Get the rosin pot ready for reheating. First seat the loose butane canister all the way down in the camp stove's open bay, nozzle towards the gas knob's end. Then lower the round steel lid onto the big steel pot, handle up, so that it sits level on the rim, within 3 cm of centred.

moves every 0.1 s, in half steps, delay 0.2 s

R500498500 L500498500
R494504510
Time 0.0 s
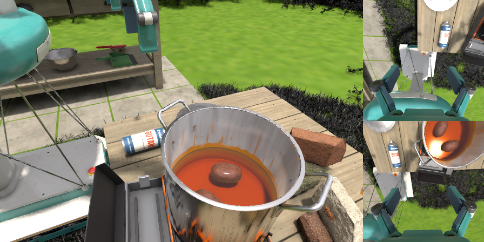C539 R481528334500600500538500407096e420431330 L447531424500600500538500407096e393433451

R488512524
R479526545
R472538565
R465548579
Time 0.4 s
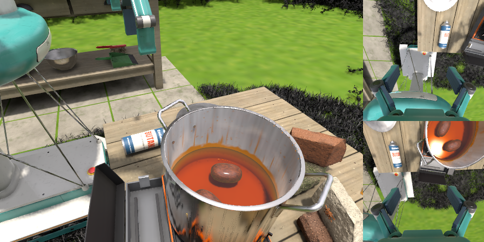C539 R479530338500600500538500407096e420431331 L447531424500600500538500407096e393433451

R463552586
R461554587
R461552587
R461552587
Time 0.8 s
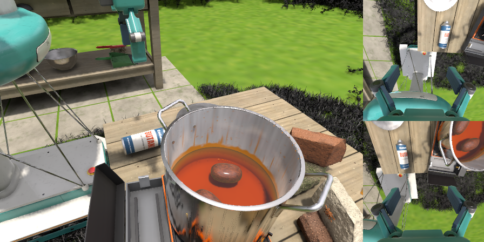C539 R472541355500600500538500407096e423431336 L447531424500600500538500407096e393433451

R461552589
R462552584
R463548580
R469538564
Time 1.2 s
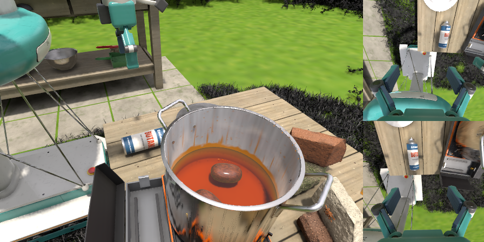C539 R464553374500600500538500407096e431435345 L447531424500600500538500407096e393433451

R479526545
R488514524
hold
hold
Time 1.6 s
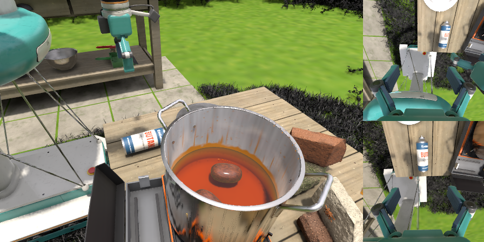C539 R458560386500600500538500407096e436440355 L447531424500600500538500407096e393433451

R500496500
hold
R500498500
R500502500 L498502499
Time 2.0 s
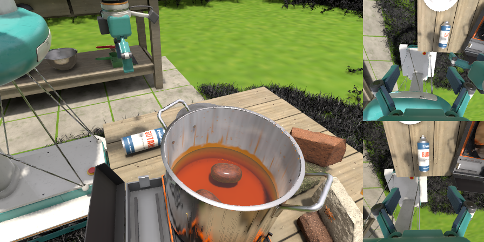C539 R458561386500600500538500407096e437440356 L447531424500600500538500407096e393433451

R499512498e500514500 L498510499e500514500
R499522498e498526501 L498522501e498526501
R498530501e498534499 L500530500e498536501
R498536501e500540500 L500536500e500540500
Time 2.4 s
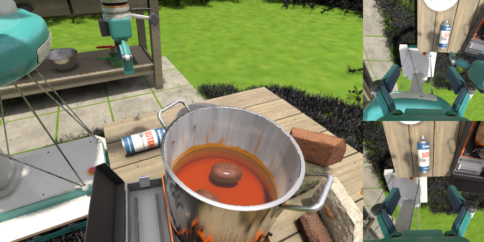C539 R458563386500600500538500407096e437442356 L447533424500600500538500407096e393434451

R498544501e502546501 L498544501e502544499
R500552500e507552502 L498554501e506548498
R500548500e504548501 L500548500e504546499
R499544498e502546501 L499542498e502544499
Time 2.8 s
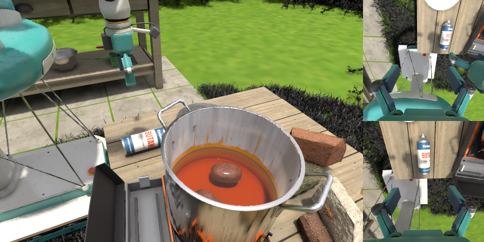C539 R458572386500600500538500407096e437450356 L447542424500600500538500407096e393443451

R499540498e500542500 L499538498e500542500
R500536500e498540501 L498538499e500542500
R500536500e498540501 L500538500e500542500
R498540501e500542500 L500540500e500542500
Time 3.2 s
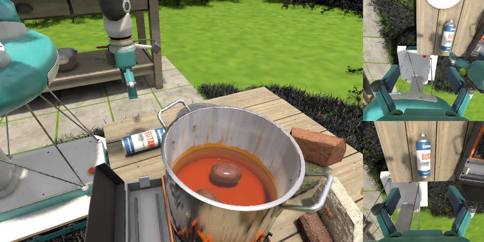C539 R458583386500600500538500407096e438462356 L447553424500600500538500407096e393455451

R498540501e500542500 L500538500e500542500
R500540500e500544500 L500540500e500542500
R500538500e500542500 L498538501e500542500
R499536498e500540500 L498538499e500542500
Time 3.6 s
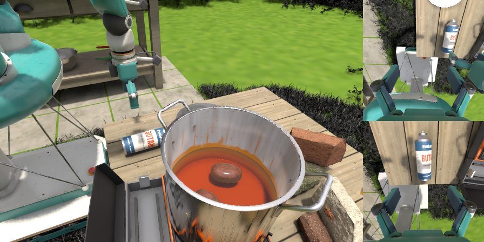C539 R458591386500600500538500407096e438469357 L447561424500600500538500407096e393461451

R499538498e500542500 L500538500e500540500
R500538500e500542500 L500538500e500542500
R498540501e500542500 L500540500e500542500
R498540501e500542500 L498540499e500542500
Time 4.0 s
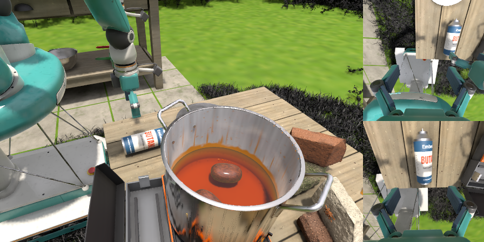C539 R458600386500600500538500407096e438478356 L447570424500600500538500407096e393470451

R500540500e500542500 L498540499e500542500
R500538500e500542500 L500538500e500542500
R500538500e500542500 L500538500e500542500
R498540501e500542500 L500538500e500542500
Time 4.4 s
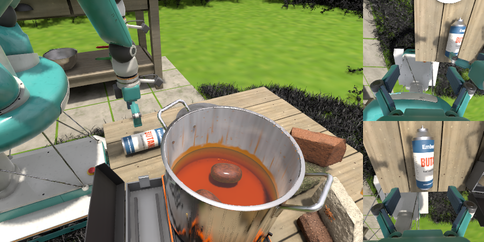C539 R458610386500600500538500407096e438489356 L447580424500600500538500407096e393481451

R500540500e500544500 L500540500e500542500
R499538498e500542500 L500538500e500542500
R499538498e500540500 L498538501e500542500
R498534501e498538499 L498534499e498540501
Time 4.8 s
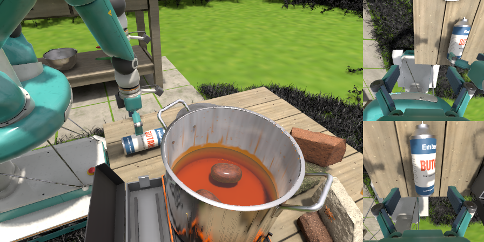C539 R458619386500600500538500407096e438498356 L447589424500600500538500407096e393490451

R500526500e493534498 L499528498e494538502
R500516500e493524498 L500516500e496526501
R500508500 L498506501
hold
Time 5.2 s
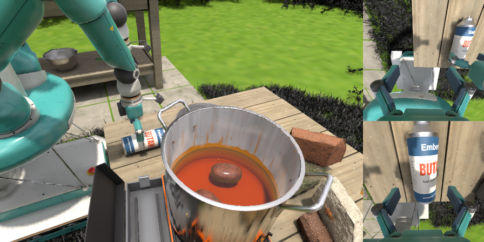C539 R458625386500600500538500407096e437504356 L447595424500600500538500407096e393497451

hold
hold
L500500500
R498498501500500500496
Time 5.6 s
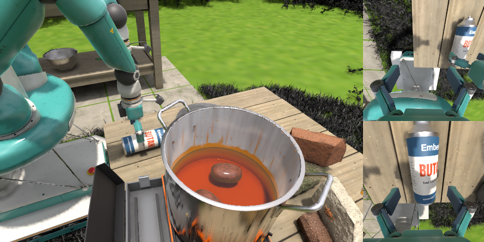C539 R458625386500600500538500407096e437505356 L447595424500600500538500407096e393498451

R502506499
R509518502500500500488
R513534503
R513544503499500498494
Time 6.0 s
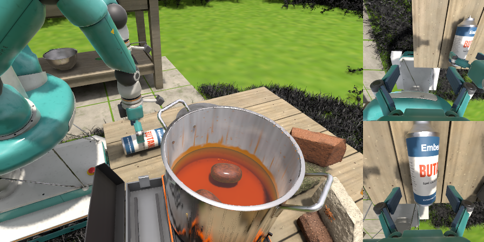C539 R459627386500600500538500407090e437506356 L447596424500600500538500407096e393498451

R509544502
R504534501
R502520499
hold
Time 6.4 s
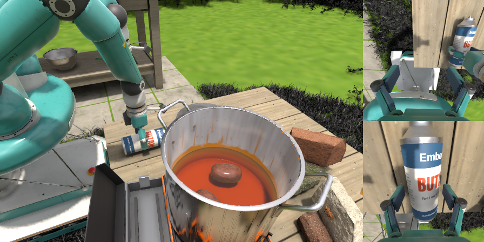C539 R461636387500600500538500407080e443513358 L447596424500600500538500407096e393498451

hold
R500498500500500500475
hold
hold
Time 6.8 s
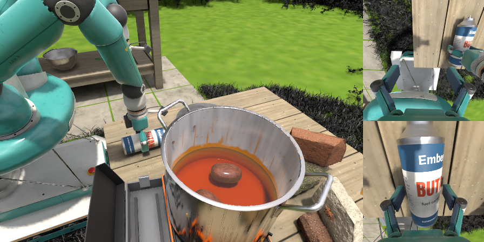C539 R461638387500600500538500407080e444515359 L447596424500600500538500407096e393498451

hold
hold
hold
hold
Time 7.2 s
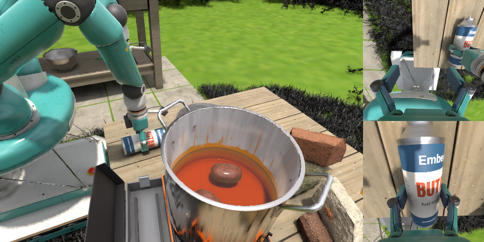C539 R461638387500600500538500407065e444515359 L447596424500600500538500407096e393498451

hold
hold
hold
R500496500
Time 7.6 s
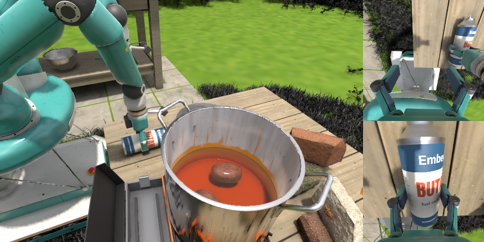C539 R461638387500600500538500407064e444515359 L447596424500600500538500407096e393498451

hold
hold
R498476501
R499454496
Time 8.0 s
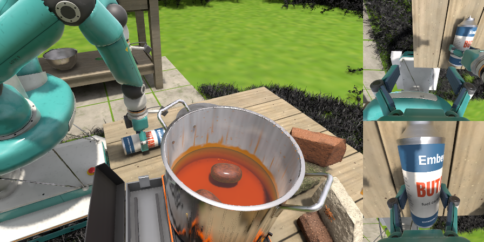C539 R461638387500600500538500407064e444515359 L447596424500600500538500407096e393498451

R500428485500504500500
R501412473502512499500
R503418464502530501500
R503434458502548501500
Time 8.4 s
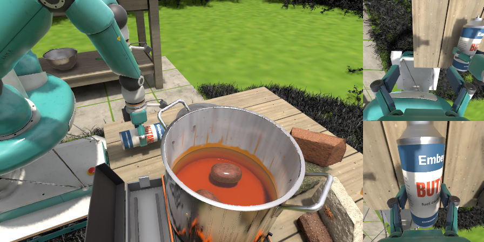C539 R462625384500600500534500406064e437505354 L447596424500600500538500407096e393498451

R505450455504558501500
R505456455506560500500
R504462453504560499500
R504464453504560499500
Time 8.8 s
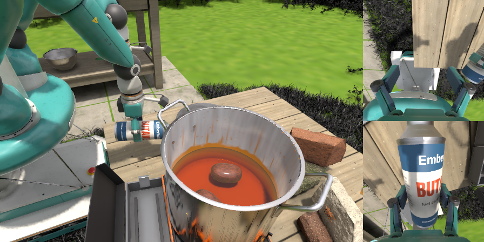C539 R462615376500600503501503400064e430499347 L447596424500600500538500407096e393498451

R503464456504560499500
R503466458504560499500
R503468458503558497500
R505468457503558497500
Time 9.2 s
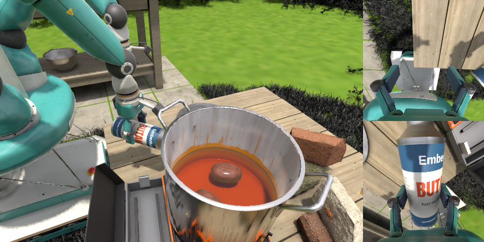C539 R463608367502600506458506410064e423495340 L447596424500600500538500407096e393498451

R505470457503560495500
R507474455503560495500
R506480453503558495500
R508482450501558496500
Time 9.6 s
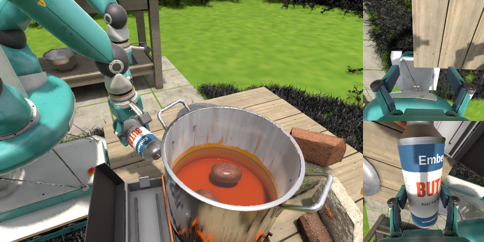C539 R464602357508599506423510437064e416491335 L447596424500600500538500407096e393498451

R508486444501556496500
R512492435501548496500
R516506426499528498500
R519520421
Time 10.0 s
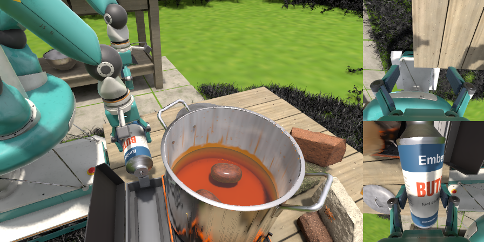C539 R467600344513599504404514477064e411490330 L447596424500600500538500407096e393498451

R517534423
R517540430
R514536449
R510524466
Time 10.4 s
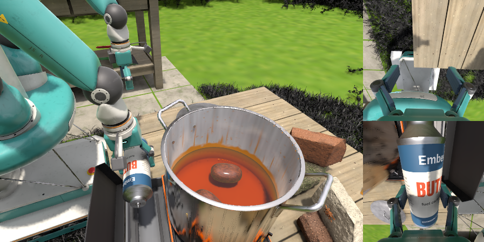C539 R470607328513599503403514481064e415495325 L447596424500600500538500407096e393498451

R504510484
hold
hold
hold
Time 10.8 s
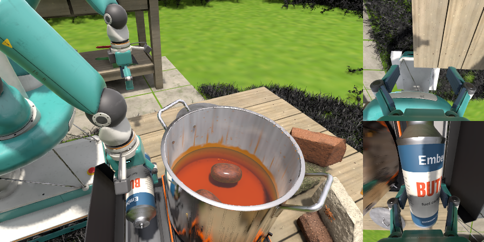C539 R472611324513599503403514481064e418498323 L447596424500600500538500407096e393498451

hold
R505502486
R509512471
R512522466499500502500
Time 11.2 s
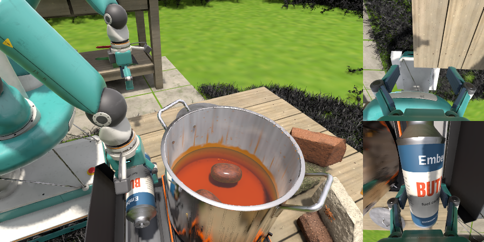C539 R472611324513599503403514481064e418498323 L447596424500600500538500407096e393498451

R511526472497500505500
R507530486497500505500
R501532498499500504500
R500532506499500504500
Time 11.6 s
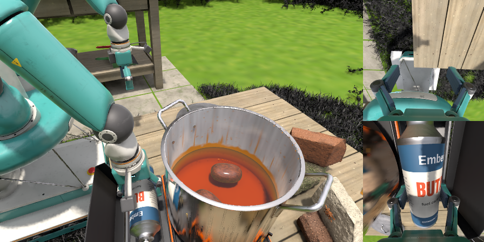C539 R474618317510599502402511481064e423504320 L447596424500600500538500407096e393498451

R500532506497500505500
R500530506499500504500
R499526504499500502500
R499522502
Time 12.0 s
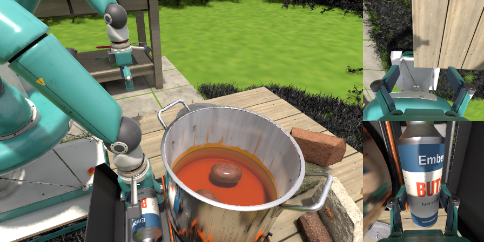C539 R475625318507600501402507481064e427508319 L447596424500600500538500407096e393498451

R499520502
R498518501501500502500
R500518500
R500516500
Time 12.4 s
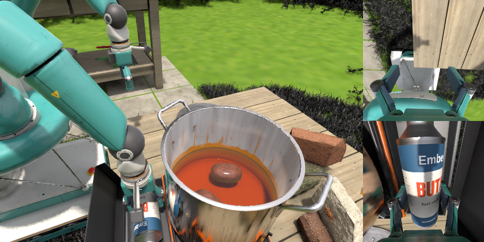C539 R474630319506600500402506481064e430512319 L447596424500600500538500407096e393498451

R500514500
R500508500
hold
hold
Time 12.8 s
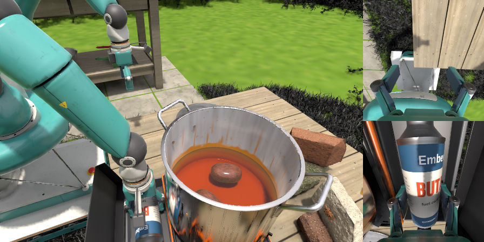C539 R474634319505600501402506480064e433515318 L447596424500600500538500407096e393498451

R500502500500500500510
R500500500500500500504
hold
R498496499
R494478500
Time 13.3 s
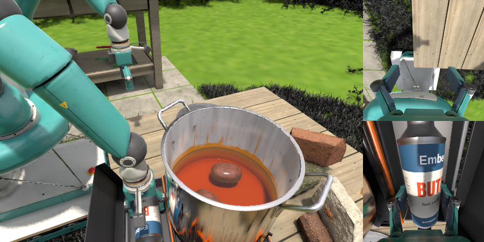C539 R475635319505600501402506481068e433515318 L447596424500600500538500407096e393498451

R492458500
R489432499
R491418504
R491420527499498498500
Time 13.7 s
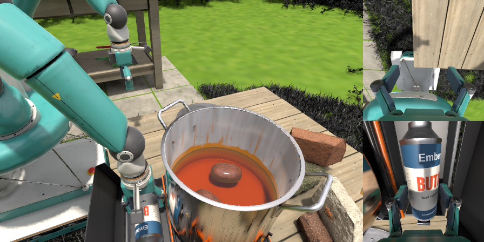C539 R474629319506600501402506481069e431512319 L447596424500600500538500407096e393498451

R487436555498494499496
R487464584497488497500
R489486602498482494494
R498496610498480492500
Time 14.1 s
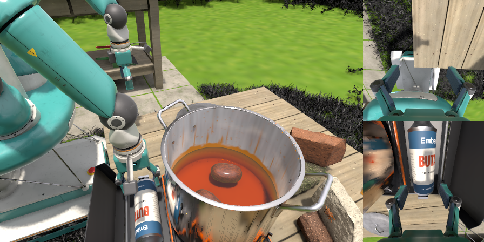C539 R471614329508600499403507476068e422500325 L447596424500600500538500407096e393498451

R508498611500482492500
R520498610500482492500
R530500608500480492494
R541498603499474490500
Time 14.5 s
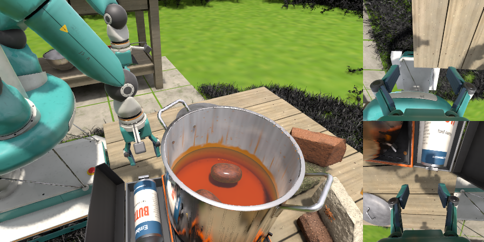C539 R472614350512599499407511464063e424498332 L447596424500600500538500407096e393498451

R547498601501470487497
R553498600500470485500
R556498597502470485497
R560498596503472487500
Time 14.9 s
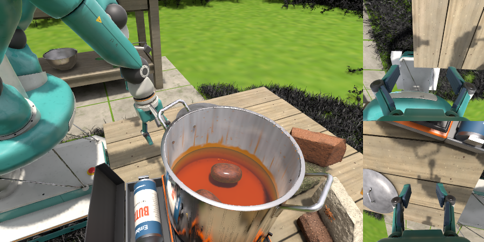C539 R481614372520598501417518447055e431501344 L447596424500600500538500407096e393498451

R563496593503474489500
R563498593503476489497
R563498591503476489494
R565502591503478489500
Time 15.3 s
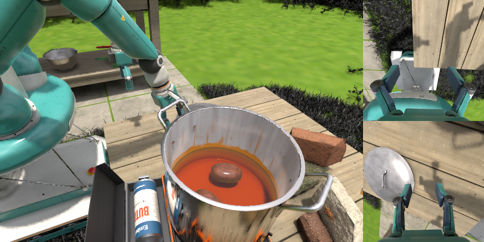C539 R494614393528596507431525432050e437506355 L447596424500600500538500407096e393498451

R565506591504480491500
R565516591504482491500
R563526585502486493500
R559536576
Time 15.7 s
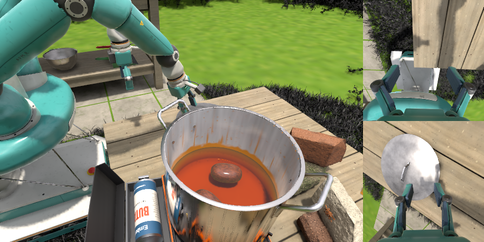C539 R510616415533593515446531422045e445519371 L447596424500600500538500407096e393498451

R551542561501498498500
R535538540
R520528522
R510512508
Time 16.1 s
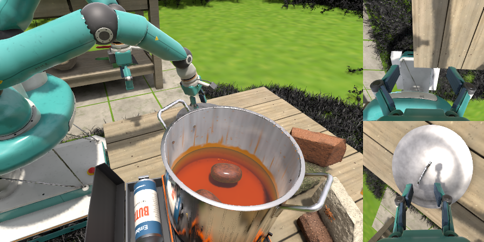C539 R519624428533593516449532420045e449532380 L447596424500600500538500407096e393498451

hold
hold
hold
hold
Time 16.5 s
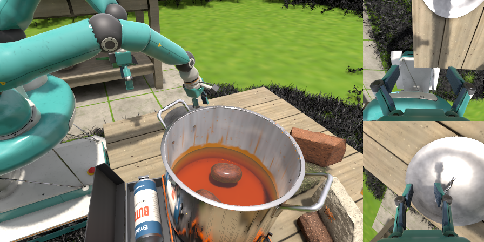C539 R521627430534593516449533420045e450538383 L447596424500600500538500407096e393498451

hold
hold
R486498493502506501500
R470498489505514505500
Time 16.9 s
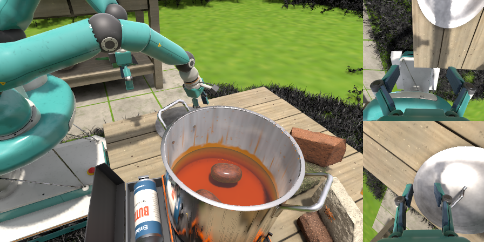C539 R521627429534593516449533421045e450538383 L447596424500600500538500407096e393498451

R459498484508522506500
R451498480510528508500
R449498478512534507500
R451498478512536507500
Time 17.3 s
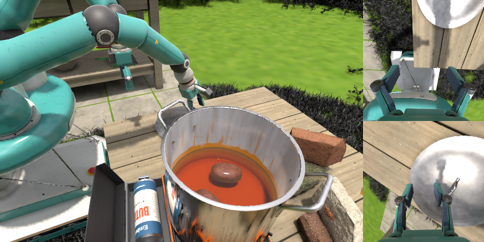C539 R515627427533593516439534429045e449533381 L447596424500600500538500407096e393498451

R449500478512536505500
R451502480512534505485
R463516487509524504500
R482534494507516502475
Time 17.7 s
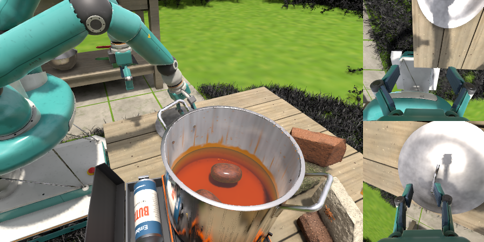C539 R504627422533593516422537450045e447525376 L447596424500600500538500407096e393498451

R498544501
R507536504
R507520504
hold
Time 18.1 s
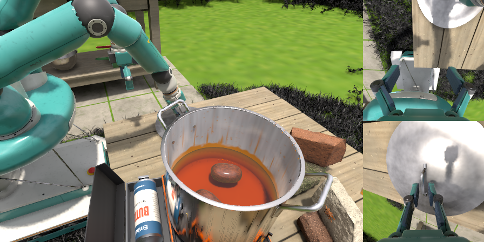C539 R501635421533593517417537459020e448526376 L447596424500600500538500407096e393498451

R502496499
R502496499500500500480
hold
hold
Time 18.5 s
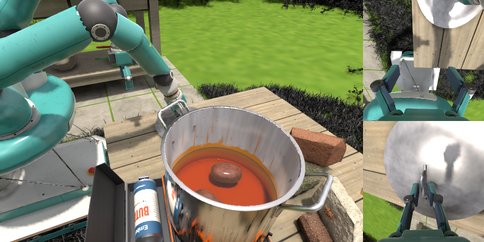C539 R502636422533593517417537459020e449529377 L447596424500600500538500407096e393498451

hold
hold
R498498499
hold
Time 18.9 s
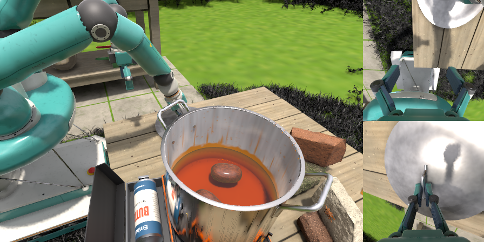C539 R502636422533593517417537459006e449529377 L447596424500600500538500407096e393498451

hold
hold
R500480500
R499460498
R503426495
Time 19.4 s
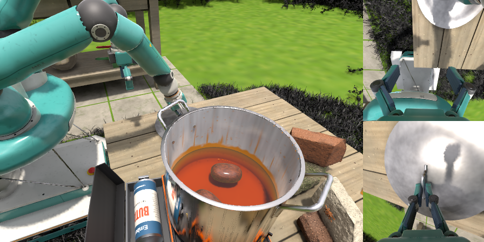C539 R502636422533593517417537459006e449529377 L447596424500600500538500407096e393498451

R501404489500502500500
R502392483500506500500
R504390474502510499500
R504390468502512499500
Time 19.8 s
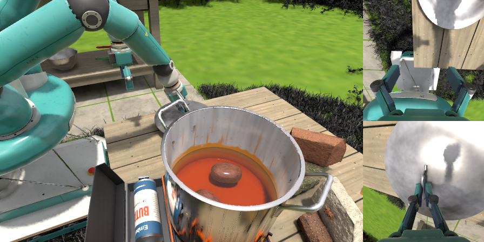C539 R502624420533593516416537460006e445520374 L447596424500600500538500407096e393498451

R505388466500512500500
R506390467499512498500
R508390467499514498500
R507390463500516500500
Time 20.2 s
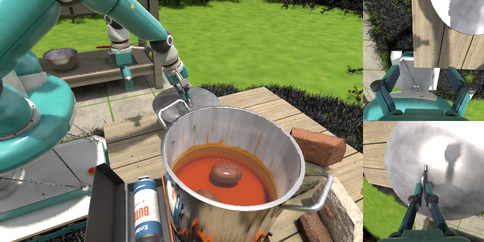C539 R503602414534593514413537467006e438507367 L447596424500600500538500407096e393498451

R507390463500518500500
R505392464500520500500
R505392464499522498500
R506394459499518498500
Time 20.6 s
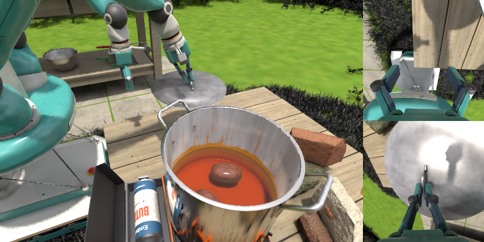C539 R505579407536593510410537477006e430498361 L447596424500600500538500407096e393498451

R508398452500514500500
R511412437500512500500
R513430422500512500500
R515456407499514498500
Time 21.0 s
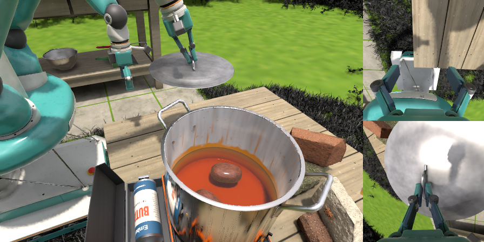C539 R506558398537593505408537489006e424493357 L447596424500600500538500407096e393498451

R518474396499516498500
R519486392500518500500
R517492390500520500500
R517496390498520501500
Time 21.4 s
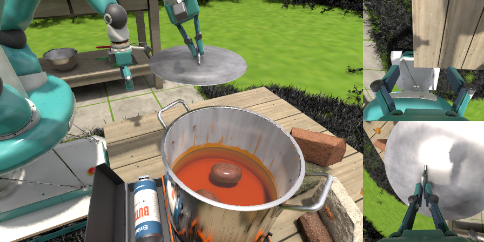C539 R510548376537593501407537500006e421492348 L447596424500600500538500407096e393498451

R517496390498520499500
R517496392499518498500
R517498392500514500500
R517498392498514501500
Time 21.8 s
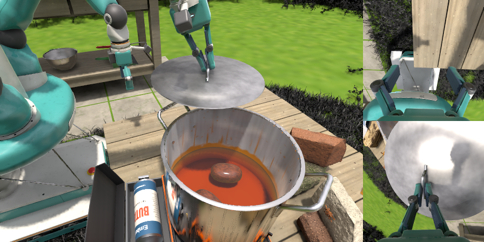C539 R514548353537593496408537513006e422493341 L447596424500600500538500407096e393498451

R518500394498514501500
R515504399499512498500
R514512410499512498500
R510524429
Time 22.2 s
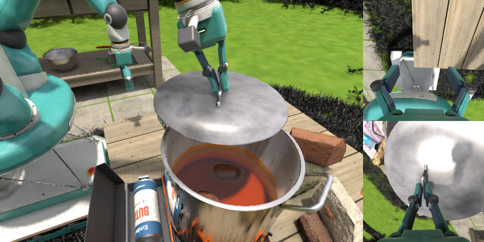C539 R518548330536593492410537522006e425498335 L447596424500600500538500407096e393498451

R508530452
R504530474
R499524490
R498512499
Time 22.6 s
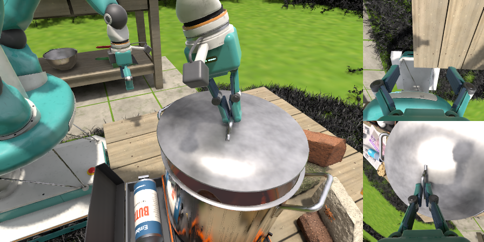C539 R520555316536593490411537526006e428502331 L447596424500600500538500407096e393498451

hold
hold
hold
hold
R501498502499500498500
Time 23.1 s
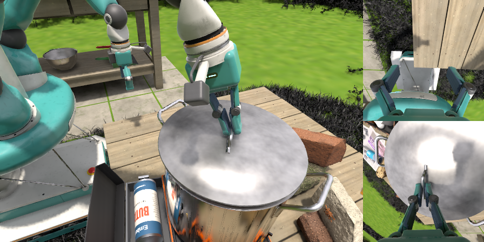C539 R520558316536593490411537526006e428502331 L447596424500600500538500407096e393498451

R503502503497500495500
R503504503
R501504502
R498504501
R496502499
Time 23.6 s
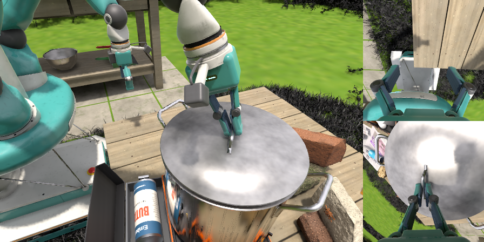C539 R521559316538592489412540525006e427501331 L447596424500600500538500407096e393498451

R496500499
R498500501502500501500
R500502500503500503500
R500504500501500504500
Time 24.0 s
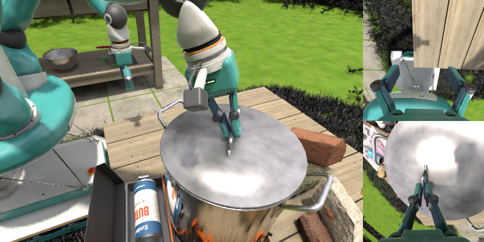C539 R520561316538592489412540525006e427501331 L447596424500600500538500407096e393498451

hold
hold
R498502501500500500516
hold
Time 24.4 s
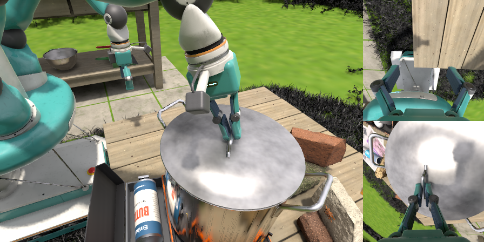C539 R521561316536593490411538526006e428502331 L447596424500600500538500407096e393498451

hold
hold
hold
hold
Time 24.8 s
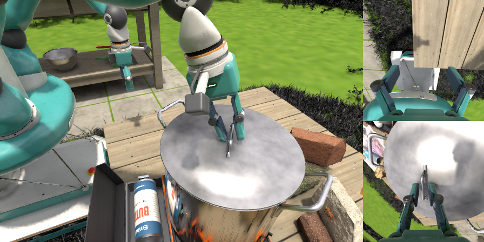C539 R521562316536593490411538526022e428502331 L447596424500600500538500407096e393498451

R500494500500500500506
R494482502
R486464504500500500515
R476438504
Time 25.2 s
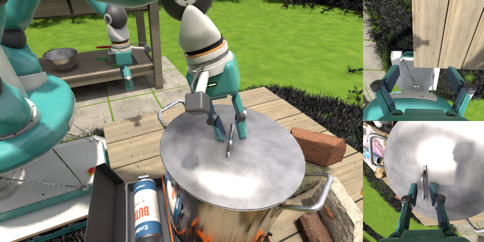C539 R520561317536593490411537526028e428502331 L447596424500600500538500407096e393498451

R469422506500500500522
R463418510
R464422512500500500513
R471440508
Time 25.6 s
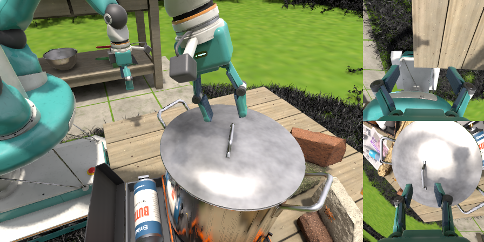C539 R515549318536593490411538526053e423498331 L447596424500600500538500407096e393498451

R479460506
R490480501
R496492501
hold
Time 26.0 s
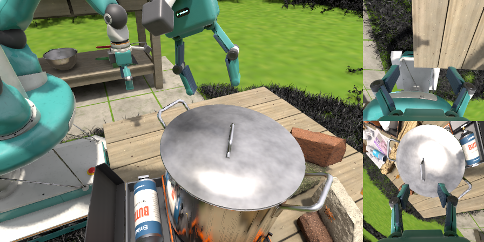C539 R510538319536593490411538526060e418493332 L447596424500600500538500407096e393498451

hold
hold
hold
hold
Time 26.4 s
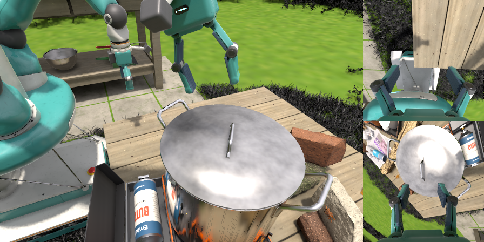C539 R509538320536593490411538526060e417493332 L447596424500600500538500407096e393498451

hold
hold
hold
hold
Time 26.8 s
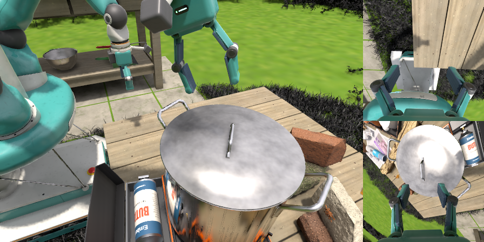C539 R510538320536593490411538526060e417493332 L447596424500600500538500407096e393498451

hold
hold
hold
hold
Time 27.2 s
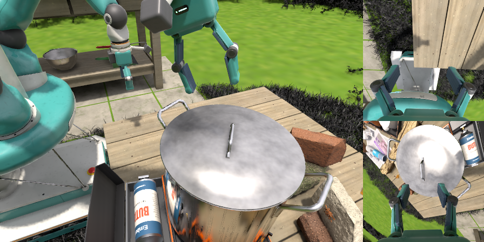C539 R510538320536593490411538526060e417493332 L447596424500600500538500407096e393498451

done
